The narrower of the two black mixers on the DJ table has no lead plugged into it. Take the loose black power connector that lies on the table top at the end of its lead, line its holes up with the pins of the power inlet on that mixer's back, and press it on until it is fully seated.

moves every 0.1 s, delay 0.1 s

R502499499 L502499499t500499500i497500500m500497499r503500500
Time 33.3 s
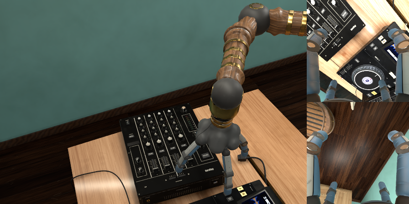C539 R669682649494600502508499600195t500390679i609500679m500609679r391500679e677628544 L517706429489599507596509528196t500610679i610500679m500390679r390500679e566636519

Lt500494501i491500502m500485492r509500502
Lt500469508i480500505m500484492r520500505
Lt500469508i480500505m500485492r520500505
Lt500469506i480500504m500485491r520500504
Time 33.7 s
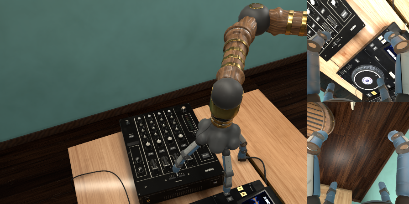C539 R669682649494600502508499600195t500390679i609500679m500609679r391500679e677628545 L517706429489599506596509528196t500592684i597500682m500377672r403500682e566636519

Lt500465500i480500502m500487491r520500502
Lt500462495i480500501m500489491r520500501
Lt500462491i480500500m500493494r520500500
Lt500464485i480500499r520500499
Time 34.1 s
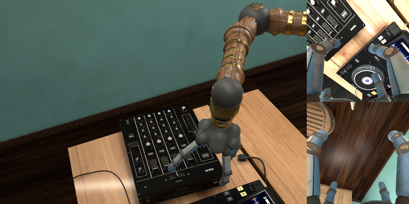C539 R669682649494600502508499600195t500390679i609500679m500609679r391500679e677628545 L517706429489599506596509528165t500547684i573500685m500363663r427500685e566636519

Lt500466481i480500498r520500498
Lt500470480i481500497r519500497
Lt500477485i481500496r519500496
Lt500482489i483500496r517500496
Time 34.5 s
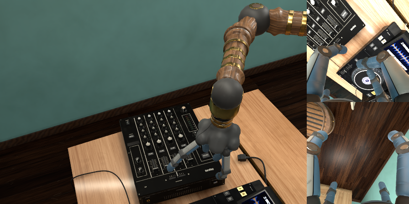C539 R669682649494600502508499600195t500390679i609500679m500609679r391500679e677628545 L517706429489599506596509528125t500505662i549500683m500361661r451500683e566636519

Lt500484491i486500497r514500497
Lt500485489
Lt500485488
L503498499t500484481
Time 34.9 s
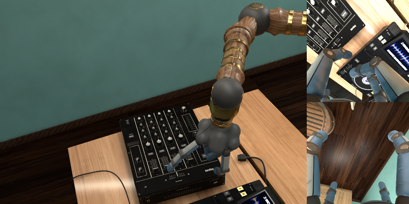C539 R669682649494600502508499600195t500390679i609500679m500609679r391500679e677628545 L517706429489599506596509528103t500483649i533500679m500361661r467500679e566636519

Lt500485475
L502498499t500490484
Lt500495489
Lt500499494
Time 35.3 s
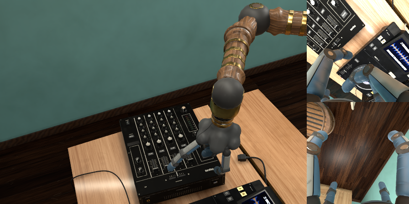C539 R669682649494600502508499600195t500390679i609500679m500609679r391500679e677628545 L517706429489599506596509528087t500467626i532500679m500361661r468500679e566636519

L504500501500500501500t500499496
L512504511499501503500t500500499
L521508521498503505500
L528511530498504506500e521509540
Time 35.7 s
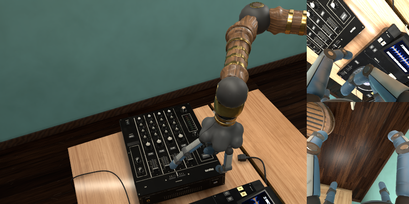C539 R669682649494600502508499600195t500390679i609500679m500609679r391500679e677628545 L521708434484599505596514525086t500466621i532500679m500361661r468500679e570638527

L532513534497504507500e526509544
Re501501502 L534515535497504508500e532512547
Re500501502 L535516536497505508500e535515546
L534515536497505508500e539516544
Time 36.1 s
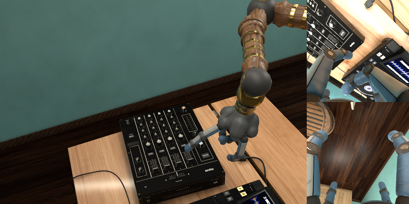C539 R669682649494600502508499600195t500390679i609500679m500609679r391500679e677628545 L533714448474597502595525519086t500466622i532500679m500361661r468500679e579641543

L534518537497505507500e543515543
L534521536497505507500
L533522535498504507500
L531527533498504507500
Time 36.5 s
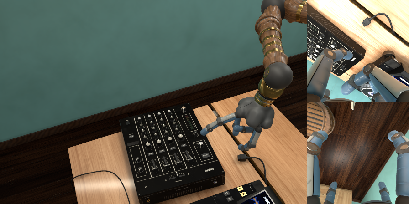C539 R669682649494600502508499600195t500390679i609500679m500609679r391500679e677629544 L547722465463593499592537510086t500466622i532500679m500361661r468500679e597648562

L528532529498504506500e550525528
L522537522499503504500e541525519
L516540516500502503500e533526512
L512537511500501502500e527522508
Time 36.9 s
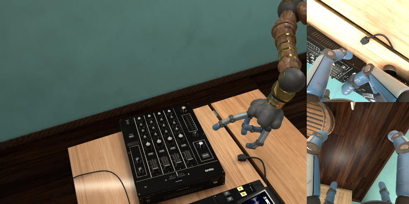C539 R669682649494600502508499600195t500390679i609500679m500609679r391500679e677628544 L557738477455589499589545505086t500466622i532500679m500361661r468500679e617660575

L510531508499501501500e522517505
L508523506
L506516505500500501500
L504508503
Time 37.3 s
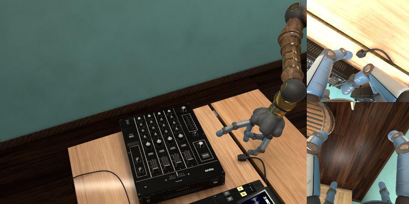C539 R669682649494600502508499600195t500390679i609500679m500609679r391500679e677629544 L560751481453588498588547503086t500466622i532500679m500361661r468500679e626668577

hold
hold
hold
hold
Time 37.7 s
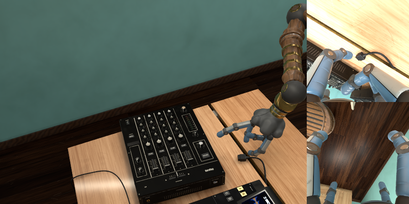C539 R669682649494600502508499600195t500390679i609500679m500609679r391500679e677628544 L560752481453588498588547503086t500466622i532500679m500361661r468500679e628670578

L500500498500501500500
L495506494500503500500
L490513490500505500500
L489517489500505500500e486519487
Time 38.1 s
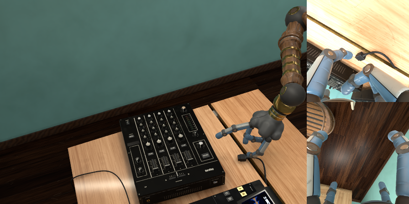C539 R669682649494600502508499600195t500390679i609500679m500609679r391500679e677628544 L558754480453588500588547500086t500466622i532500679m500361661r468500679e627672576

L492518491500504500500e489515489
L496515495
L500511499501501501500
L502506500
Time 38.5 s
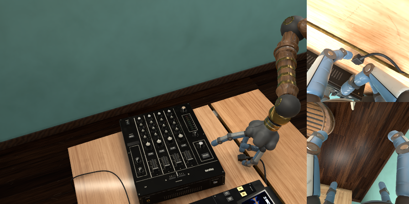C539 R669682649494600502508499600195t500390679i609500679m500609679r391500679e677628544 L555762477454589502588547496086t500466622i532500679m500361661r468500679e622679571

hold
hold
hold
hold
hold
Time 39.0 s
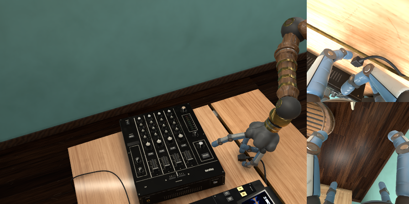C539 R669682649494600502508499600195t500390679i609500679m500609679r391500679e677628544 L555763477453588503588547496086t500466622i532500679m500361661r468500679e622681571

Li492500500r508500500
Li483500492r517500492
L502499499i483500492r517500492
Li483500491r517500491
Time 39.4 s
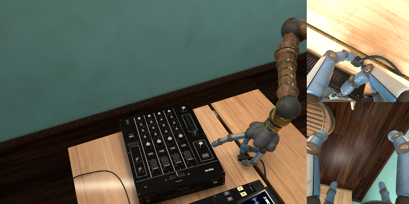C539 R669682649494600502508499600195t500390679i609500679m500609679r391500679e677628544 L555763477453588503588547496086t500466622i521500675m500361661r479500674e622681571

Li484500490r516500490
hold
hold
hold
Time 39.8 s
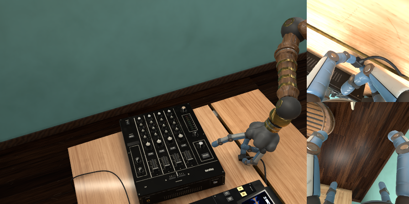C539 R669682649494600502508499600195t500390679i609500679m500609679r391500679e677628544 L555763477453588503588547496086t500466622i519500673m500361661r481500673e622681571

hold
Li492500500r508500500
Li488500496r513500494
hold
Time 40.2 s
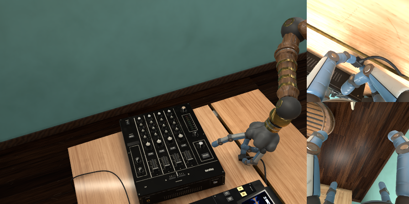C539 R669682649494600502508499600195t500390679i609500679m500609679r391500679e677628544 L555763477453588503588547496086t500466622i520500676m500361661r480500675e622681571

Lr513500493
Lr512500494
hold
Li487500493r513500494
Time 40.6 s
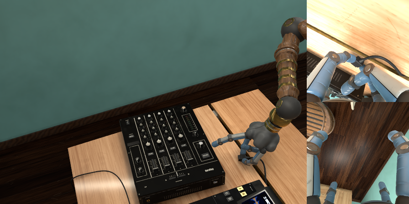C539 R669682649494600502508499600195t500390679i609500679m500609679r391500679e677628544 L555763477453588503588547496086t500466622i520500676m500361661r480500676e622681571

hold
hold
hold
Li508500500r492500500
hold
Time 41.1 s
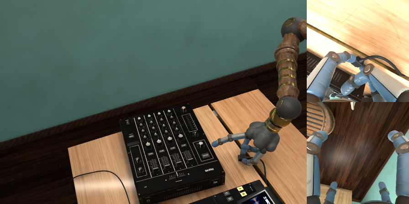C539 R669682649494600502508499600195t500390679i609500679m500609679r391500679e677628544 L555763477453588503588547496086t500466622i520500676m500361661r480500676e622681571

Li508500499
Li508500499r492500499
Li507500501r492500501
Li504500503r494500502
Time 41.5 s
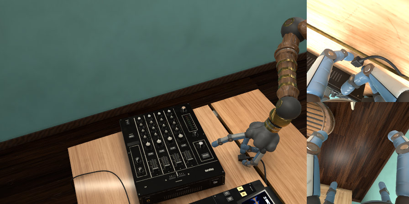C539 R669682649494600502508499600195t500390679i609500679m500609679r391500679e677628544 L555763477453588503588547496086t500466622i529500675m500361661r472500676e622681571

Li501500503r497500503
Lr500500502
Li499500501
hold
hold
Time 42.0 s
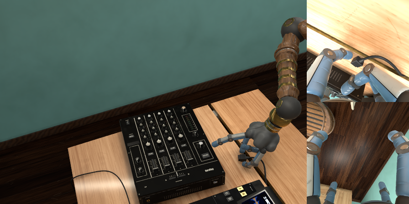C539 R669682649494600502508499600195t500390679i609500679m500609679r391500679e677628544 L555763477453588503588547496086t500466622i533500678m500361661r467500678e622681571

Li492500500r508500500
Li483500492r517500492
Li483500492r517500492
Li483500491r517500491
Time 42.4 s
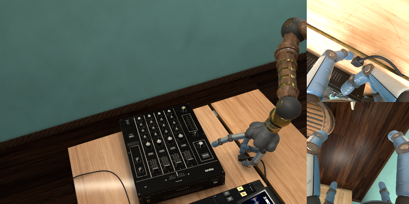C539 R669682649494600502508499600195t500390679i609500679m500609679r391500679e677628544 L555763477453588503588547496086t500466622i522500676m500361661r478500675e622681571

Li484500490r516500490
hold
hold
hold
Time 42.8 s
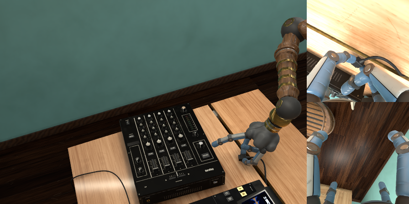C539 R669682649494600502508499600195t500390679i609500679m500609679r391500679e677628544 L555763477453588503588547496086t500466622i520500674m500361661r480500673e622681571

hold
hold
Le510511500
Le519523498
Le522527496
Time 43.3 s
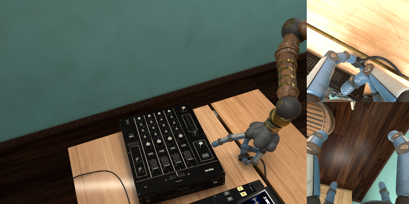C539 R669682649494600502508499600195t500390679i609500679m500609679r391500679e677628544 L555763477453588503588547496086t500466622i520500674m500361661r480500673e624683571

Le523528495
Le523529493
Le522528491
L501499499e521527490
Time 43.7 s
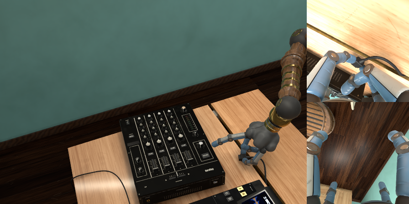C539 R669682649494600502508499600195t500390679i609500679m500609679r391500679e677628544 L555763477453588502588547496086t500466622i520500674m500361661r480500673e633696568

Le521527489
Le521527487
Le521526485
Le520525484
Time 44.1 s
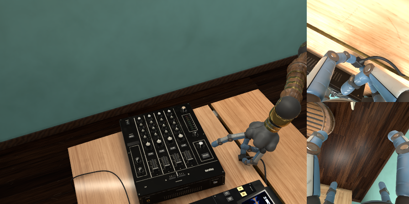C539 R669682649494600502508499600195t500390679i609500679m500609679r391500679e677628544 L555763477453588502588547496086t500466622i520500674m500361661r480500673e643708563

Le519525483
Le518524482
Le518523481
Le517522479
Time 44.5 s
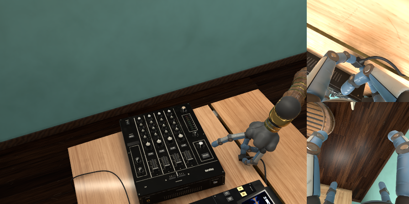C539 R669682649494600502508499600195t500390679i609500679m500609679r391500679e677628544 L555763477453588502588547496086t500466622i520500674m500361661r480500673e651719556

Le517522478
Le516521477
Le515520477
L501496500e510516480
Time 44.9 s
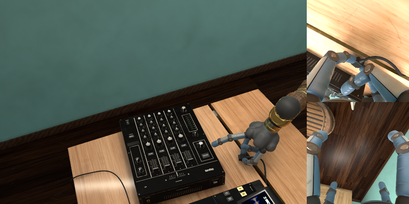C539 R669682649494600502508499600195t500390679i609500679m500609679r391500679e677628544 L555763477453588502588547496086t500466622i520500674m500361661r480500673e659729546

L501488500500500500500e502509488
L501480503e496501498
L499476510500498500500
L495478522500494500500
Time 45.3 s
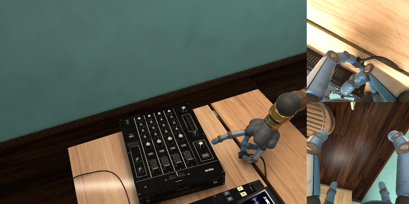C539 R669682649494600502508499600195t500390679i609500679m500609679r391500679e677628544 L555758478453588502588547496086t500466622i520500674m500361661r480500673e661733541

L491485536500491500500
L489491547500489500500
L488494551500488501500e519481524
L487496552500488501500e518482521
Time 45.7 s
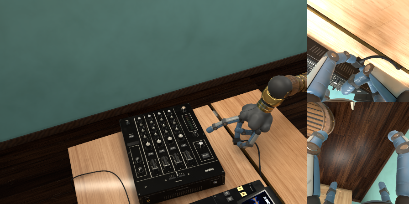C539 R669682649494600502508499600195t500390679i609500679m500609679r391500679e677629544 L550752495454588495588547510086t500466622i520501674m500361661r480499673e665724553

L488498551500487501500
L488498551501487501500
L487498552501488501500
L487499552500488500500
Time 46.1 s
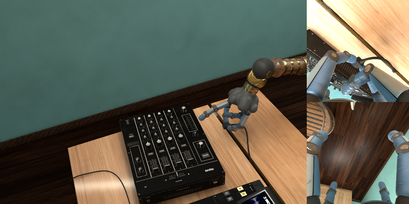C539 R669682649494600502508499600195t500390679i609500679m500609679r391500679e677628544 L544751515454588488585547525086t500466622i520502673m500361661r480499673e669716561

L487499552500487501500
L487499551501486501500
L486499551501486501500e489475518
L485499550501485501500e483475516
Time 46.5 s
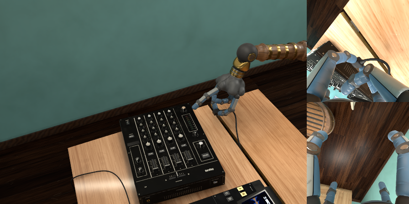C539 R669682649494600502508499600195t500390679i609500679m500609679r391500679e677628544 L537751537458588479578547542086t500466622i519502673m500361661r480498673e668705569

L484500547501483501500e476477513
L483501542501482501500e471479510
L483501536502482501500e467481508
L483500529503482501500
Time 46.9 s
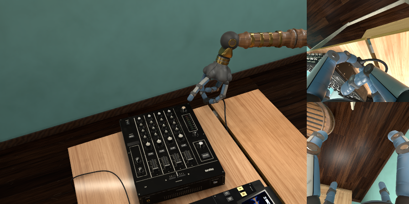C539 R669682649494600502508499600195t500390679i609500679m500609679r391500679e677628544 L528752558464588469564547561086t500466622i519502673m500361661r480498673e658695575

L484499522502483501500
L485500515502483500500
L485501508503482500500
L485501503503482501500
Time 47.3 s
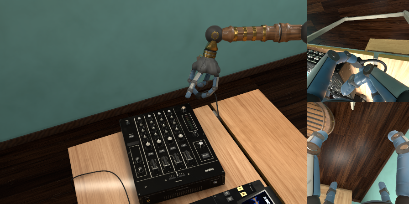C539 R669682649494600502508499600195t500390679i609500679m500609679r391500679e677628544 L520753568473589462544546577086t500466622i519502673m500361661r480498673e643688576

L485501499503482501500
L486501496503482500500
L486501494503482500500e460485489
L486501493502482501500e460485487
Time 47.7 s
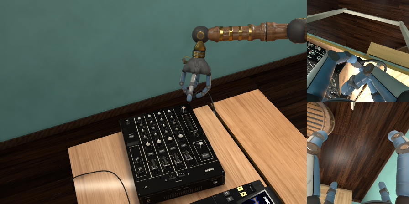C539 R669682649494600502508499600195t500390679i609500679m500609679r391500679e677628544 L514754568484590459520544588086t500466622i519503673m500361661r480497673e627683572

L486501494502482501500
L486501493503482500500
L485502492503482500500
L485502492503483501500
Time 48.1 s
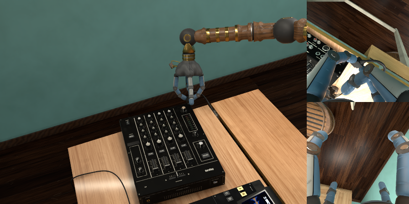C539 R669682649494600502508499600195t500390679i609500679m500609679r391500679e677628544 L507756565495591458494542591086t500466622i519503673m500361661r480497673e611677566

L487503490503483501500
L489503490503484501500
L492503490503486500500
L494503490503489500500
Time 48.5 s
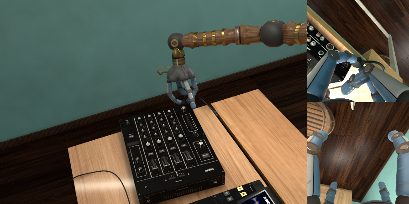C539 R669682649494600502508499600195t500390679i609500679m500609679r391500679e677628544 L501758562505592460470539587086t500466622i519504673m500361661r480496673e595673554

L496502491502492501500
L499501494501494501500
L501499497501497500500
hold
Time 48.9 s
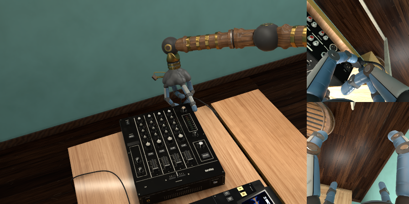C539 R669682649494600502508499600195t500390679i609500679m500609679r391500679e677628544 L498760559509593463458537583086t500466622i519504673m500361661r480496673e587671547

hold
hold
hold
hold
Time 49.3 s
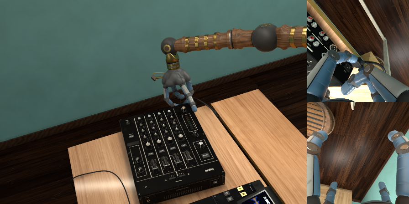C539 R669682649494600502508499600195t500390679i609500679m500609679r391500679e677628544 L498760559510593464458537583086t500466622i519504673m500361661r480496673e586671545

L505497497
L506497496
hold
hold
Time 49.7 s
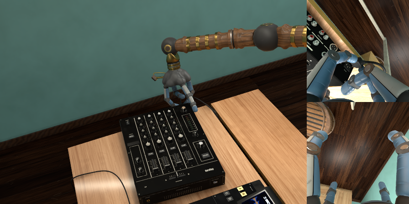C539 R669682649494600502508499600195t500390679i609500679m500609679r391500679e677628544 L498759559510593464458536583086t500466622i519504673m500361661r480496673e588672548

hold
hold
L504497495499498500500
L505497492497496500500
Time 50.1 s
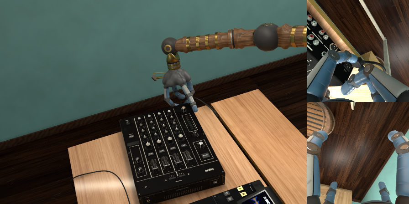C539 R669682649494600502508499600195t500390679i609500679m500609679r391500679e677628544 L498759558510593464457537582086t500466622i519504673m500361661r480496673e588672547

L505497491497496500500
L505498490497496500500
L506498489497497499500
L506497489498497499500
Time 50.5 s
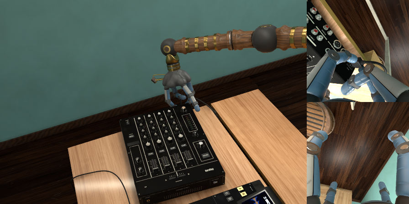C539 R669682649494600502508499600195t500390679i609500679m500609679r391500679e677628544 L499759555513591460453541578086t500466622i519504673m500361661r480496673e586672545

L505497490499498500500
L505498492
L505498493499501500500
L505498493499502500500
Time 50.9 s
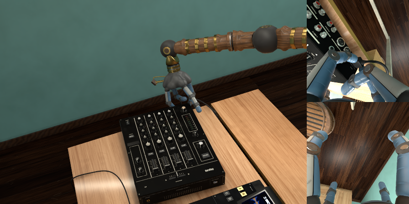C539 R669682649494600502508499600195t500390679i609500679m500609679r391500679e677628544 L500759552514590459452542577086t500466622i519505673m500361661r480497673e587673545

L505498491498505499500
L505498490496507499500
L504499489495508499500
L504499488495509499500e503504500
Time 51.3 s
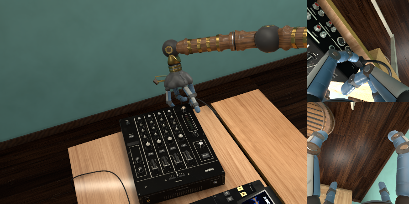C539 R669682649494600502508499600195t500390679i609500679m500609679r391500679e677628544 L501759551511588455460546579086t500466622i519508672m500361661r480502673e590674549

L504499485496507499500e503503501
L503500485497505499500
L503500485
hold
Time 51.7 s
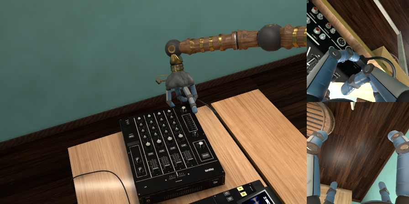C539 R669682649494600502508499600195t500390679i609500679m500609679r391500679e677628544 L501759550508587450469549581086t500466622i519511672m500361661r480507672e594676552

L503500487
hold
hold
L502500489
L502500490
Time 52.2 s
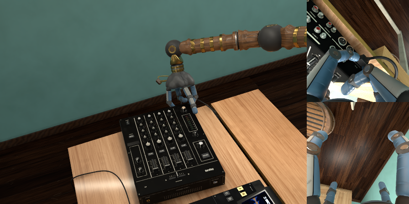C539 R669682649494600502508499600195t500390679i609500679m500609679r391500679e677628543 L501759549508586450469549581086t500466622i519512672m500361661r480508672e594676552

hold
hold
L504499489
L505499489
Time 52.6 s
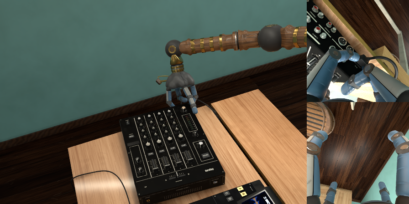C539 R669682649494600502508499600195t500390679i609500679m500609679r391500679e677628543 L501758549508586450469549581086t500466622i519512672m500361661r480508672e594676552

L505498490
L506498490
hold
L505498490
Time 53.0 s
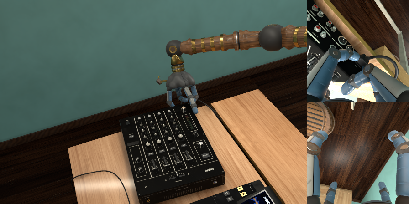C539 R668682649494600502508499600195t500390679i609500679m500609679r391500679e677628544 L502758548508586450469549581086t500466622i520513672m500361661r481509672e596677553

hold
R502499498
hold
L502500496500499500500
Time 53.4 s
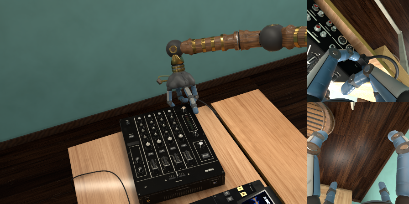C539 R669682649494600502508499600195t500390679i609500679m500609679r391500679e677628544 L502758548508586450469549581086t500466622i520513672m500361661r481509672e596677554

L501501502501499500500
L500501505502500501500
L500501506
L501500505501500500500
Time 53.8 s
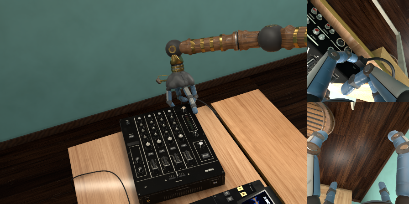C539 R669682648494600502508499600195t500390679i609500679m500609679r391500679e677628543 L501759550507587452468548582086t500466622i520504673m500361661r480500672e594676552

L502499503
hold
hold
hold
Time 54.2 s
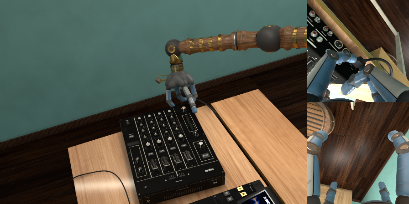C539 R669682649494600502508499600195t500390679i609500679m500609679r391500679e677629544 L500760552508587452468548582086t500466622i520502673m500361661r480498672e592675550

hold
L502498496
L501498495
hold
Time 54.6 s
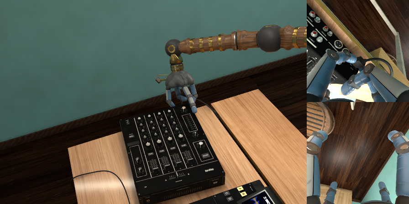C539 R669682649494600502508499600195t500390679i609500679m500609679r391500679e677629544 L500760552508588452468547582086t500466622i520502673m500361661r480498672e592675550

R502499499
L503498499
hold
hold
hold
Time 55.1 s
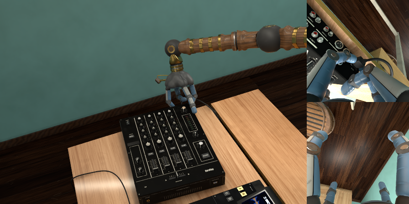C539 R669682649494600502508499600195t500390679i609500679m500609679r391500679e677629544 L500760552508588452468547582086t500466622i520502673m500361661r480498672e592675550

hold
hold
hold
hold
hold
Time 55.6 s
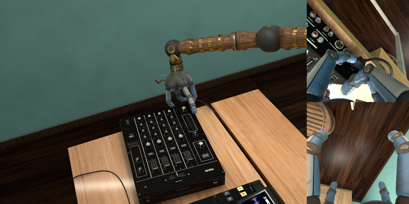C539 R669682649494600502508499600195t500390679i609500679m500609679r391500679e677629544 L500760552508588452468547582086t500466622i520502673m500361661r480498672e592675550

hold
hold
hold
hold
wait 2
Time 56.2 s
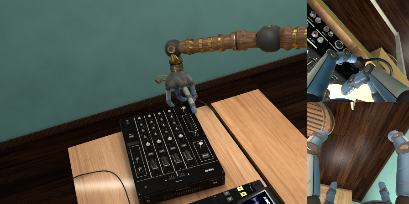C539 R669682649494600502508499600195t500390679i609500679m500609679r391500679e677629544 L500760552508588452468547582086t500466622i520502673m500361661r480498672e592675550

hold
hold
hold
hold
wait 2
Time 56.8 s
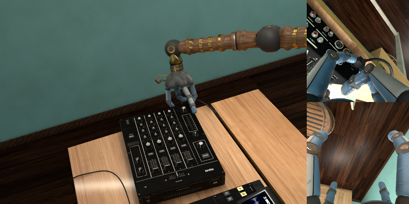C539 R669682649494600502508499600195t500390679i609500679m500609679r391500679e677629544 L500760552508588452468547582086t500466622i520502673m500361661r480498672e592675550

hold
hold
hold
hold
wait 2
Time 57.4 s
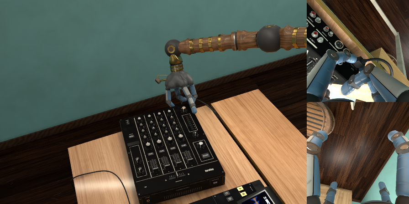C539 R669682649494600502508499600195t500390679i609500679m500609679r391500679e677629544 L500760552508588452468547582086t500466622i520502673m500361661r480498672e592675550

hold
hold
hold
hold
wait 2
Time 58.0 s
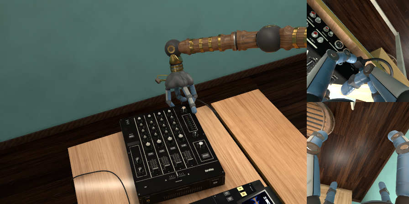C539 R669682649494600502508499600195t500390679i609500679m500609679r391500679e677629544 L500760552508588452468547582086t500466622i520502673m500361661r480498672e592675550

hold
hold
hold
hold
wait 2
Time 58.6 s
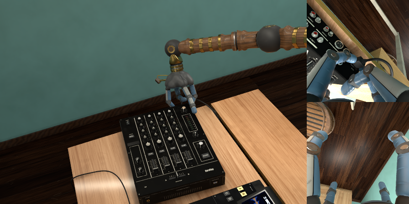C539 R669682649494600502508499600195t500390679i609500679m500609679r391500679e677629544 L500760552508588452468547582086t500466622i520502673m500361661r480498672e592675550

hold
hold
hold
hold
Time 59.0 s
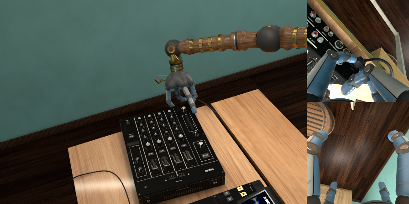C539 R669682649494600502508499600195t500390679i609500679m500609679r391500679e677629544 L500760552508588452468547582086t500466622i520502673m500361661r480498672e592675550

hold
hold
hold
hold
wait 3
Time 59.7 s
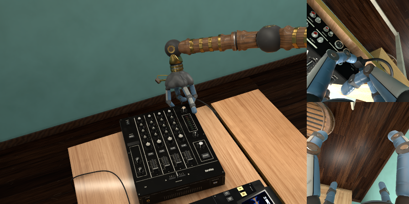C539 R669682649494600502508499600195t500390679i609500679m500609679r391500679e677629544 L500760552508588452468547582086t500466622i520502673m500361661r480498672e592675550

hold
hold
hold
hold
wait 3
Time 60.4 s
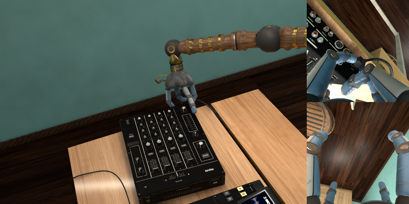C539 R669682649494600502508499600195t500390679i609500679m500609679r391500679e677629544 L500760552508588452468547582086t500466622i520502673m500361661r480498672e592675550

hold
hold
hold
hold
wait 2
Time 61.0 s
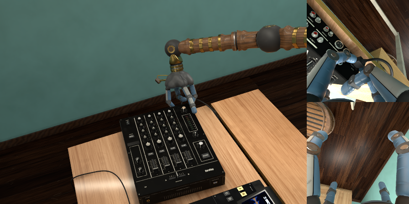C539 R669682649494600502508499600195t500390679i609500679m500609679r391500679e677629544 L500760552508588452468547582086t500466622i520502673m500361661r480498672e592675550

hold
hold
hold
hold
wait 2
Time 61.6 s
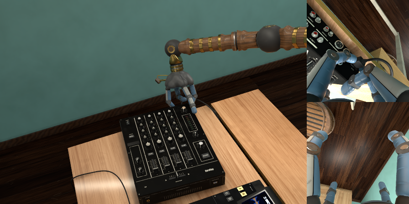C539 R669682649494600502508499600195t500390679i609500679m500609679r391500679e677629544 L500760552508588452468547582086t500466622i520502673m500361661r480498672e592675550

hold
hold
hold
hold
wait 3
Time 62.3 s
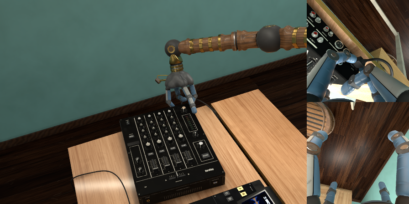C539 R669682649494600502508499600195t500390679i609500679m500609679r391500679e677629544 L500760552508588452468547582086t500466622i520502673m500361661r480498672e592675550

hold
hold
hold
hold
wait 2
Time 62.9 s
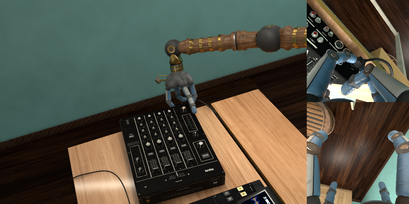C539 R669682649494600502508499600195t500390679i609500679m500609679r391500679e677629544 L500760552508588452468547582086t500466622i520502673m500361661r480498672e592675550

hold
hold
hold
hold
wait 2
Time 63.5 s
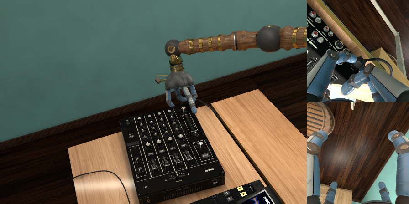C539 R669682649494600502508499600195t500390679i609500679m500609679r391500679e677629544 L500760552508588452468547582086t500466622i520502673m500361661r480498672e592675550

hold
hold
hold
hold
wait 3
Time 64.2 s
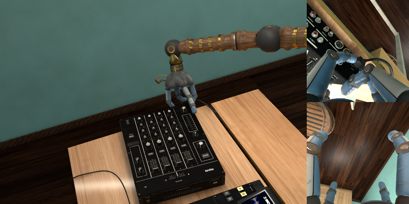C539 R669682649494600502508499600195t500390679i609500679m500609679r391500679e677629544 L500760552508588452468547582086t500466622i520502673m500361661r480498672e592675550

hold
hold
hold
hold
hold
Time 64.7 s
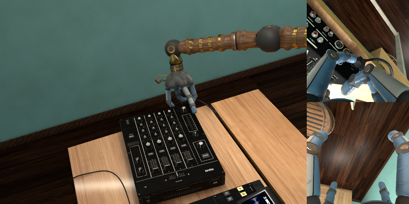C539 R669682649494600502508499600195t500390679i609500679m500609679r391500679e677629544 L500760552508588452468547582086t500466622i520502673m500361661r480498672e592675550

hold
hold
hold
hold
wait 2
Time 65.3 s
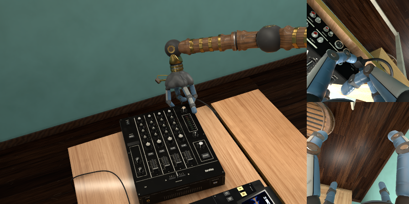C539 R669682649494600502508499600195t500390679i609500679m500609679r391500679e677629544 L500760552508588452468547582086t500466622i520502673m500361661r480498672e592675550

hold
hold
hold
hold
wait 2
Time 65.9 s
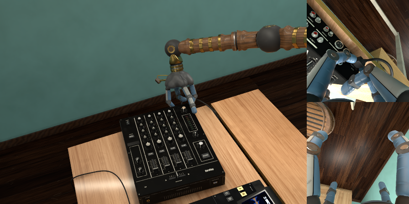C539 R669682649494600502508499600195t500390679i609500679m500609679r391500679e677629544 L500760552508588452468547582086t500466622i520502673m500361661r480498672e592675550

hold
hold
hold
hold
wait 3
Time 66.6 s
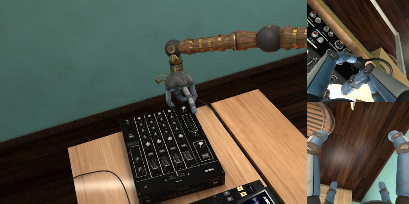C539 R669682649494600502508499600195t500390679i609500679m500609679r391500679e677629544 L500760552508588452468547582086t500466622i520502673m500361661r480498672e592675550

hold
hold
hold
hold
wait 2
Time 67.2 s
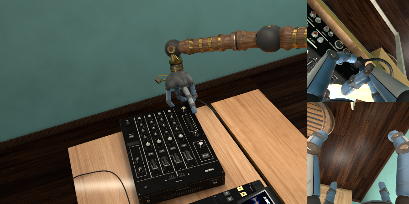C539 R669682649494600502508499600195t500390679i609500679m500609679r391500679e677629544 L500760552508588452468547582086t500466622i520502673m500361661r480498672e592675550

hold
hold
hold
hold
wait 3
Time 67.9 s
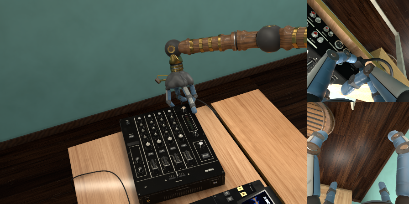C539 R669682649494600502508499600195t500390679i609500679m500609679r391500679e677629544 L500760552508588452468547582086t500466622i520502673m500361661r480498672e592675550

hold
hold
hold
hold
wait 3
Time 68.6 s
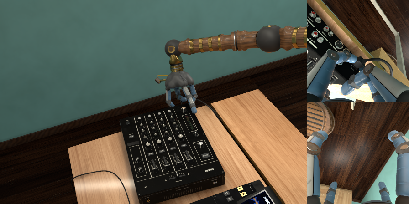C539 R669682649494600502508499600195t500390679i609500679m500609679r391500679e677629544 L500760552508588452468547582086t500466622i520502673m500361661r480498672e592675550

hold
hold
hold
hold
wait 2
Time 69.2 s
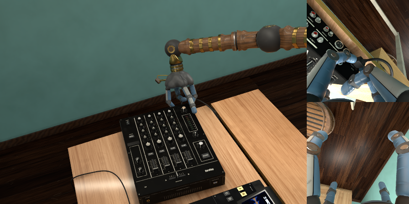C539 R669682649494600502508499600195t500390679i609500679m500609679r391500679e677629544 L500760552508588452468547582086t500466622i520502673m500361661r480498672e592675550

hold
hold
L502497501501499501500
L502497504502497501500
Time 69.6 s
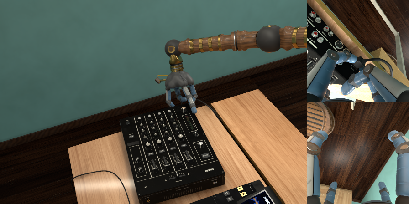C539 R669682649494600502508499600195t500390679i609500679m500609679r391500679e677629544 L500760552508588452468547582086t500466622i520502673m500361661r480498672e592675550

L502497504503497501500
L501498501502497500500
L502498498501498500500
L503497494
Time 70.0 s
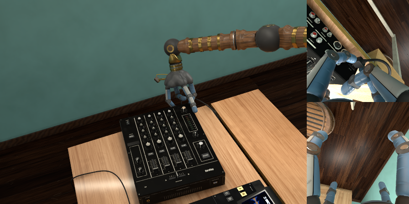C539 R669682649494600502508499600195t500390679i609500679m500609679r391500679e677629544 L499760554509589455464545582086t500466622i520503673m500361661r480497673e589674548

L505498494
L505497493
L504498493499500500500
L504498493498500500500
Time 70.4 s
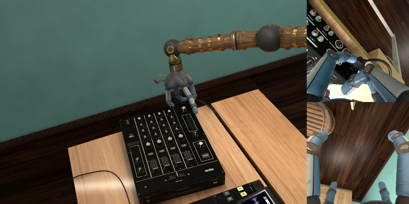C539 R669682649494600502508499600195t500390679i609500679m500609679r391500679e677629544 L500759552509589456464544582086t500466622i520502673m500361661r480497672e592675550

L503499491497502500500
L504499490496503499500
L504500489495504499500
L504500487494504499500
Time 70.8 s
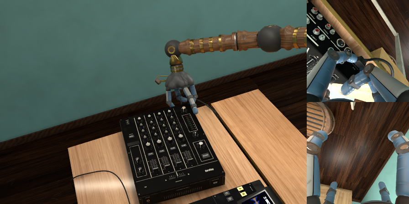C539 R669682649494600502508499600195t500390679i609500679m500609679r391500679e677629544 L501759550508587452466548581086t500466622i520505673m500361661r480501672e593676551

L504501486494504499500
L504502483495503498500
L504502483496502499500
L503502483
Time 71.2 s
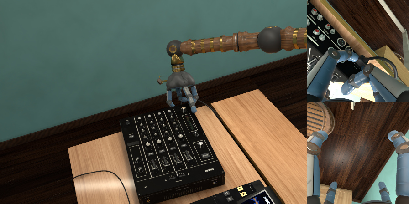C539 R669682649494600502508499600195t500390679i609500679m500609679r391500679e677629544 L501759549506584446473554580086t500466622i520509672m500361661r481507671e594678551

hold
L503503485498499499500
hold
hold
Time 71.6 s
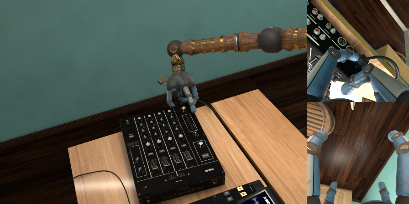C539 R669682649494600502508499600195t500390679i609500679m500609679r391500679e677629543 L501759548506583445474555579086t500466622i520511672m500361661r481510670e594678551

L502502491503496501500
L501501497507493502500
L502499503507494502500
L502497505505495502500
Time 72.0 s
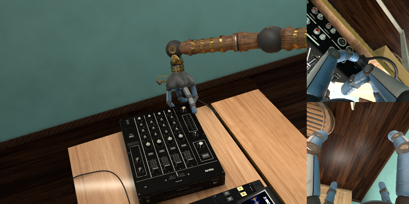C539 R668682649494600502508499600195t500390679i609500679m500609679r391500679e677629543 L501759549508586450469550581086t500466622i520509672m500361661r480506671e594677551

R502499500 L502497503
R503500501 L503497502i485496492r515499492
R504500501 L504498500r515501491
L504498497499500500500i485499491r515503491
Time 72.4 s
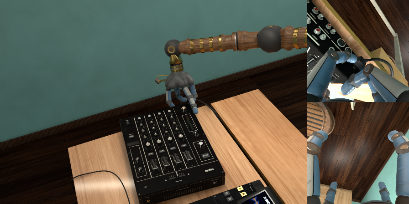C539 R668682649494600502508499600195t500390679i609500679m500609679r391500679e677629544 L501759551508588454465546582086t500466622i520503673m500361661r480499672e593676551

L504499493498501499500
L504499490497502499500e494499494
L504500488496503499500e494500495
L504501486494503499500
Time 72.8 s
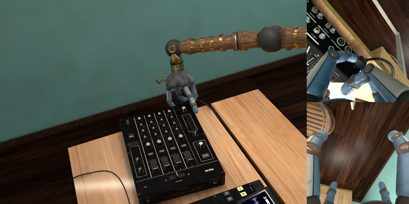C539 R669682649494600502508499600195t500390679i609500679m500609679r391500679e677629544 L501759550508587451467548581086t500466622i520506673m500361661r480503672e594676552

L504502485494503499500
R502498498 L505502484495503498500
R501498497 L504502483496502499500
L504503483497500499500
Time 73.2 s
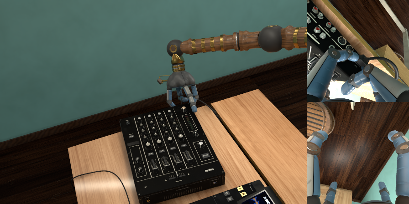C539 R669682649494600502508499600195t500390679i609500679m500609679r391500679e677629544 L502758548506583445473554579086t500466622i521511672m500361661r481509670e595677552

L504504483
hold
hold
hold
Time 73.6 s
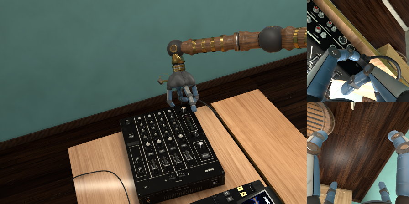C539 R669682649494600502508499600195t500390679i609500679m500609679r391500679e677629543 L502758548506583444474555579086t500466622i520514671m500361661r481512669e595678552

L502504493499499500500
L500504500501499500500
L499503504502500500500
L499501507502500501500
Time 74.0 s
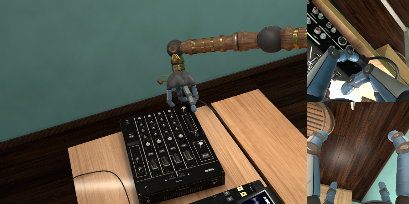C539 R669682649494600502508499600195t500390679i609500679m500609679r391500679e677629543 L501758549507583445473555579086t500466622i520509671m500361661r480507670e593677550

R502500501 L500501505i486497492r516498492
L501500502i486501492r516503491
R502500501 L502499501
L502499501
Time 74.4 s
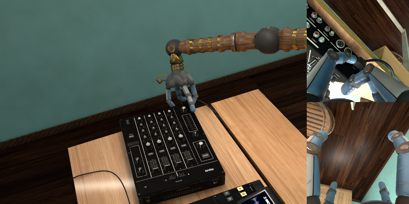C539 R669682648494600502508499600195t500390679i609500679m500609679r391500679e677629544 L500759551507584446473553580086t500466622i519501672m500361661r479499672e589675547

R502499500 Lr516506491
Li486504491
Li508500499r495501498
Lr492501499
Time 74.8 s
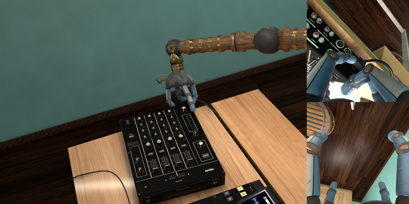C539 R669682649494600502508499600195t500390679i609500679m500609679r391500679e677629545 L500759551506584446473553580086t500466622i519501673m500361661r479499672e589675547

R500500499 Li508500499
R500500498 L503497496501500500500i510499501r490500501
L504497496i509499505r491500505
Li503499504r498500504
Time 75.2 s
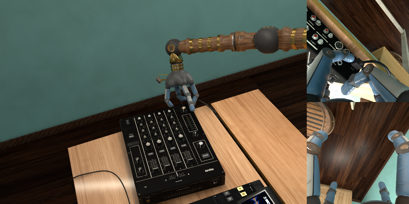C539 R669682649494600502508499600195t500390679i609500679m500609679r391500679e677629544 L500759552506584447473553581086t500466622i528501671m500361661r471499671e590675548

Li498500502r503500502
R502499499 Li498500502r504500502
Li499500502r501501502
L503498498i501500503r499501503
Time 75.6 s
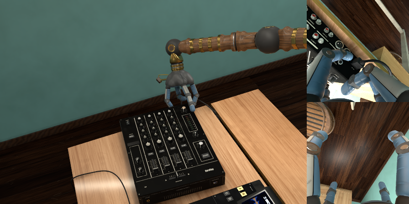C539 R669682649494600502508499600195t500390679i609500679m500609679r391500679e677629544 L500759552506585447473552581086t500466622i531500676m500361661r470499675e590675548

L503498497i501500503r498500503
Lr499500502
Li502498503
L504497497i504497503
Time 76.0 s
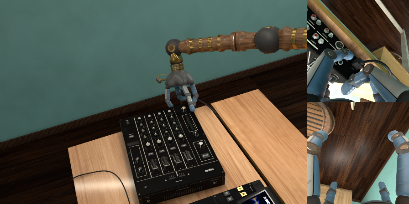C539 R669682649494600502508499600195t500390679i609500679m500609679r391500679e677629544 L500759552506585447473552581086t500466622i531501679m500361661r468500679e590675548

L504489498i505496502
L503478500501499501500i506494501
L503468502502498501500i505493499
L504463504503498501500i501497498e504483511
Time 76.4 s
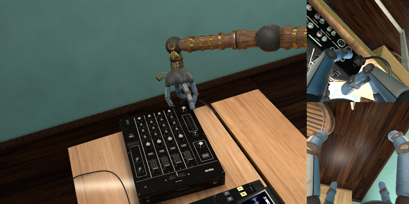C539 R669682649494600502508499600195t500390679i609500679m500609679r391500679e677629544 L500755552506585448473552581086t500466622i534499681m500361661r468500679e593674551

Re501498504 L508458506502500502500i498502498e513482519
L513456510501503502500i496504499
R502499499 L517457513500505503500
L519461513500506504500i498502500
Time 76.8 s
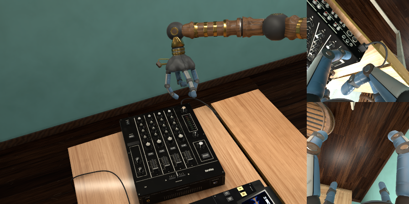C539 R669682649494600502508499600195t500390679i609500679m500609679r391500679e677628544 L502738556503587451472547583086t500466622i534498679m500361661r468500679e602668562

L518466512499506504500
L516472510499505503500
L512478507499504502500
L509484504499503501500e508494506
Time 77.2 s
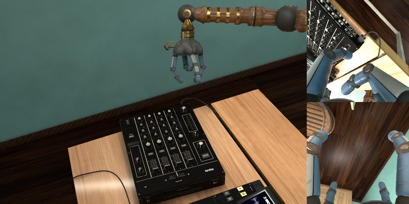C539 R669682649494600502508499600195t500390679i609500679m500609679r391500679e677628544 L509723562494587452477545586086t500466622i533500679m500361661r468500679e616667572

L505491502
hold
L502499499
hold
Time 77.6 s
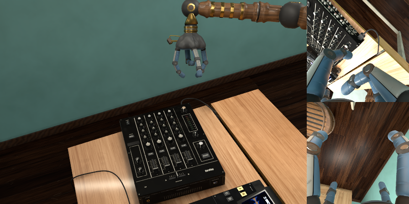C539 R669682649494600502508499600195t500390679i609500679m500609679r391500679e677628544 L511719563492587452479546586086t500466622i533500679m500361661r468500679e619665575

hold
hold
hold
hold
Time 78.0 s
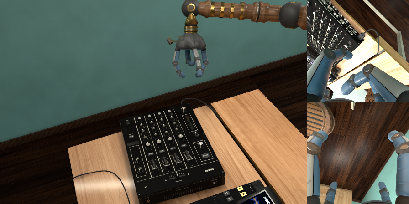C539 R669682649494600502508499600195t500390679i609500679m500609679r391500679e677628544 L511719563492587451479546586086t500466622i533500679m500361661r468500679e619665575

hold
hold
hold
hold
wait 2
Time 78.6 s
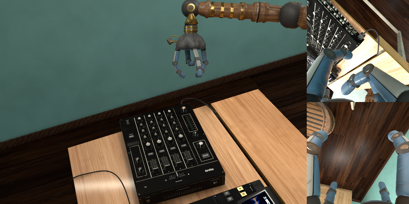C539 R669682649494600502508499600195t500390679i609500679m500609679r391500679e677628544 L511719563492587451479546586086t500466622i533500679m500361661r468500679e619665575

hold
hold
hold
hold
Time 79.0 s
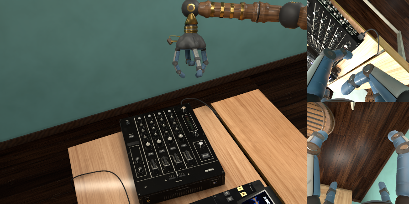C539 R669682649494600502508499600195t500390679i609500679m500609679r391500679e677628544 L511719563492587451479546586086t500466622i533500679m500361661r468500679e619665575

done
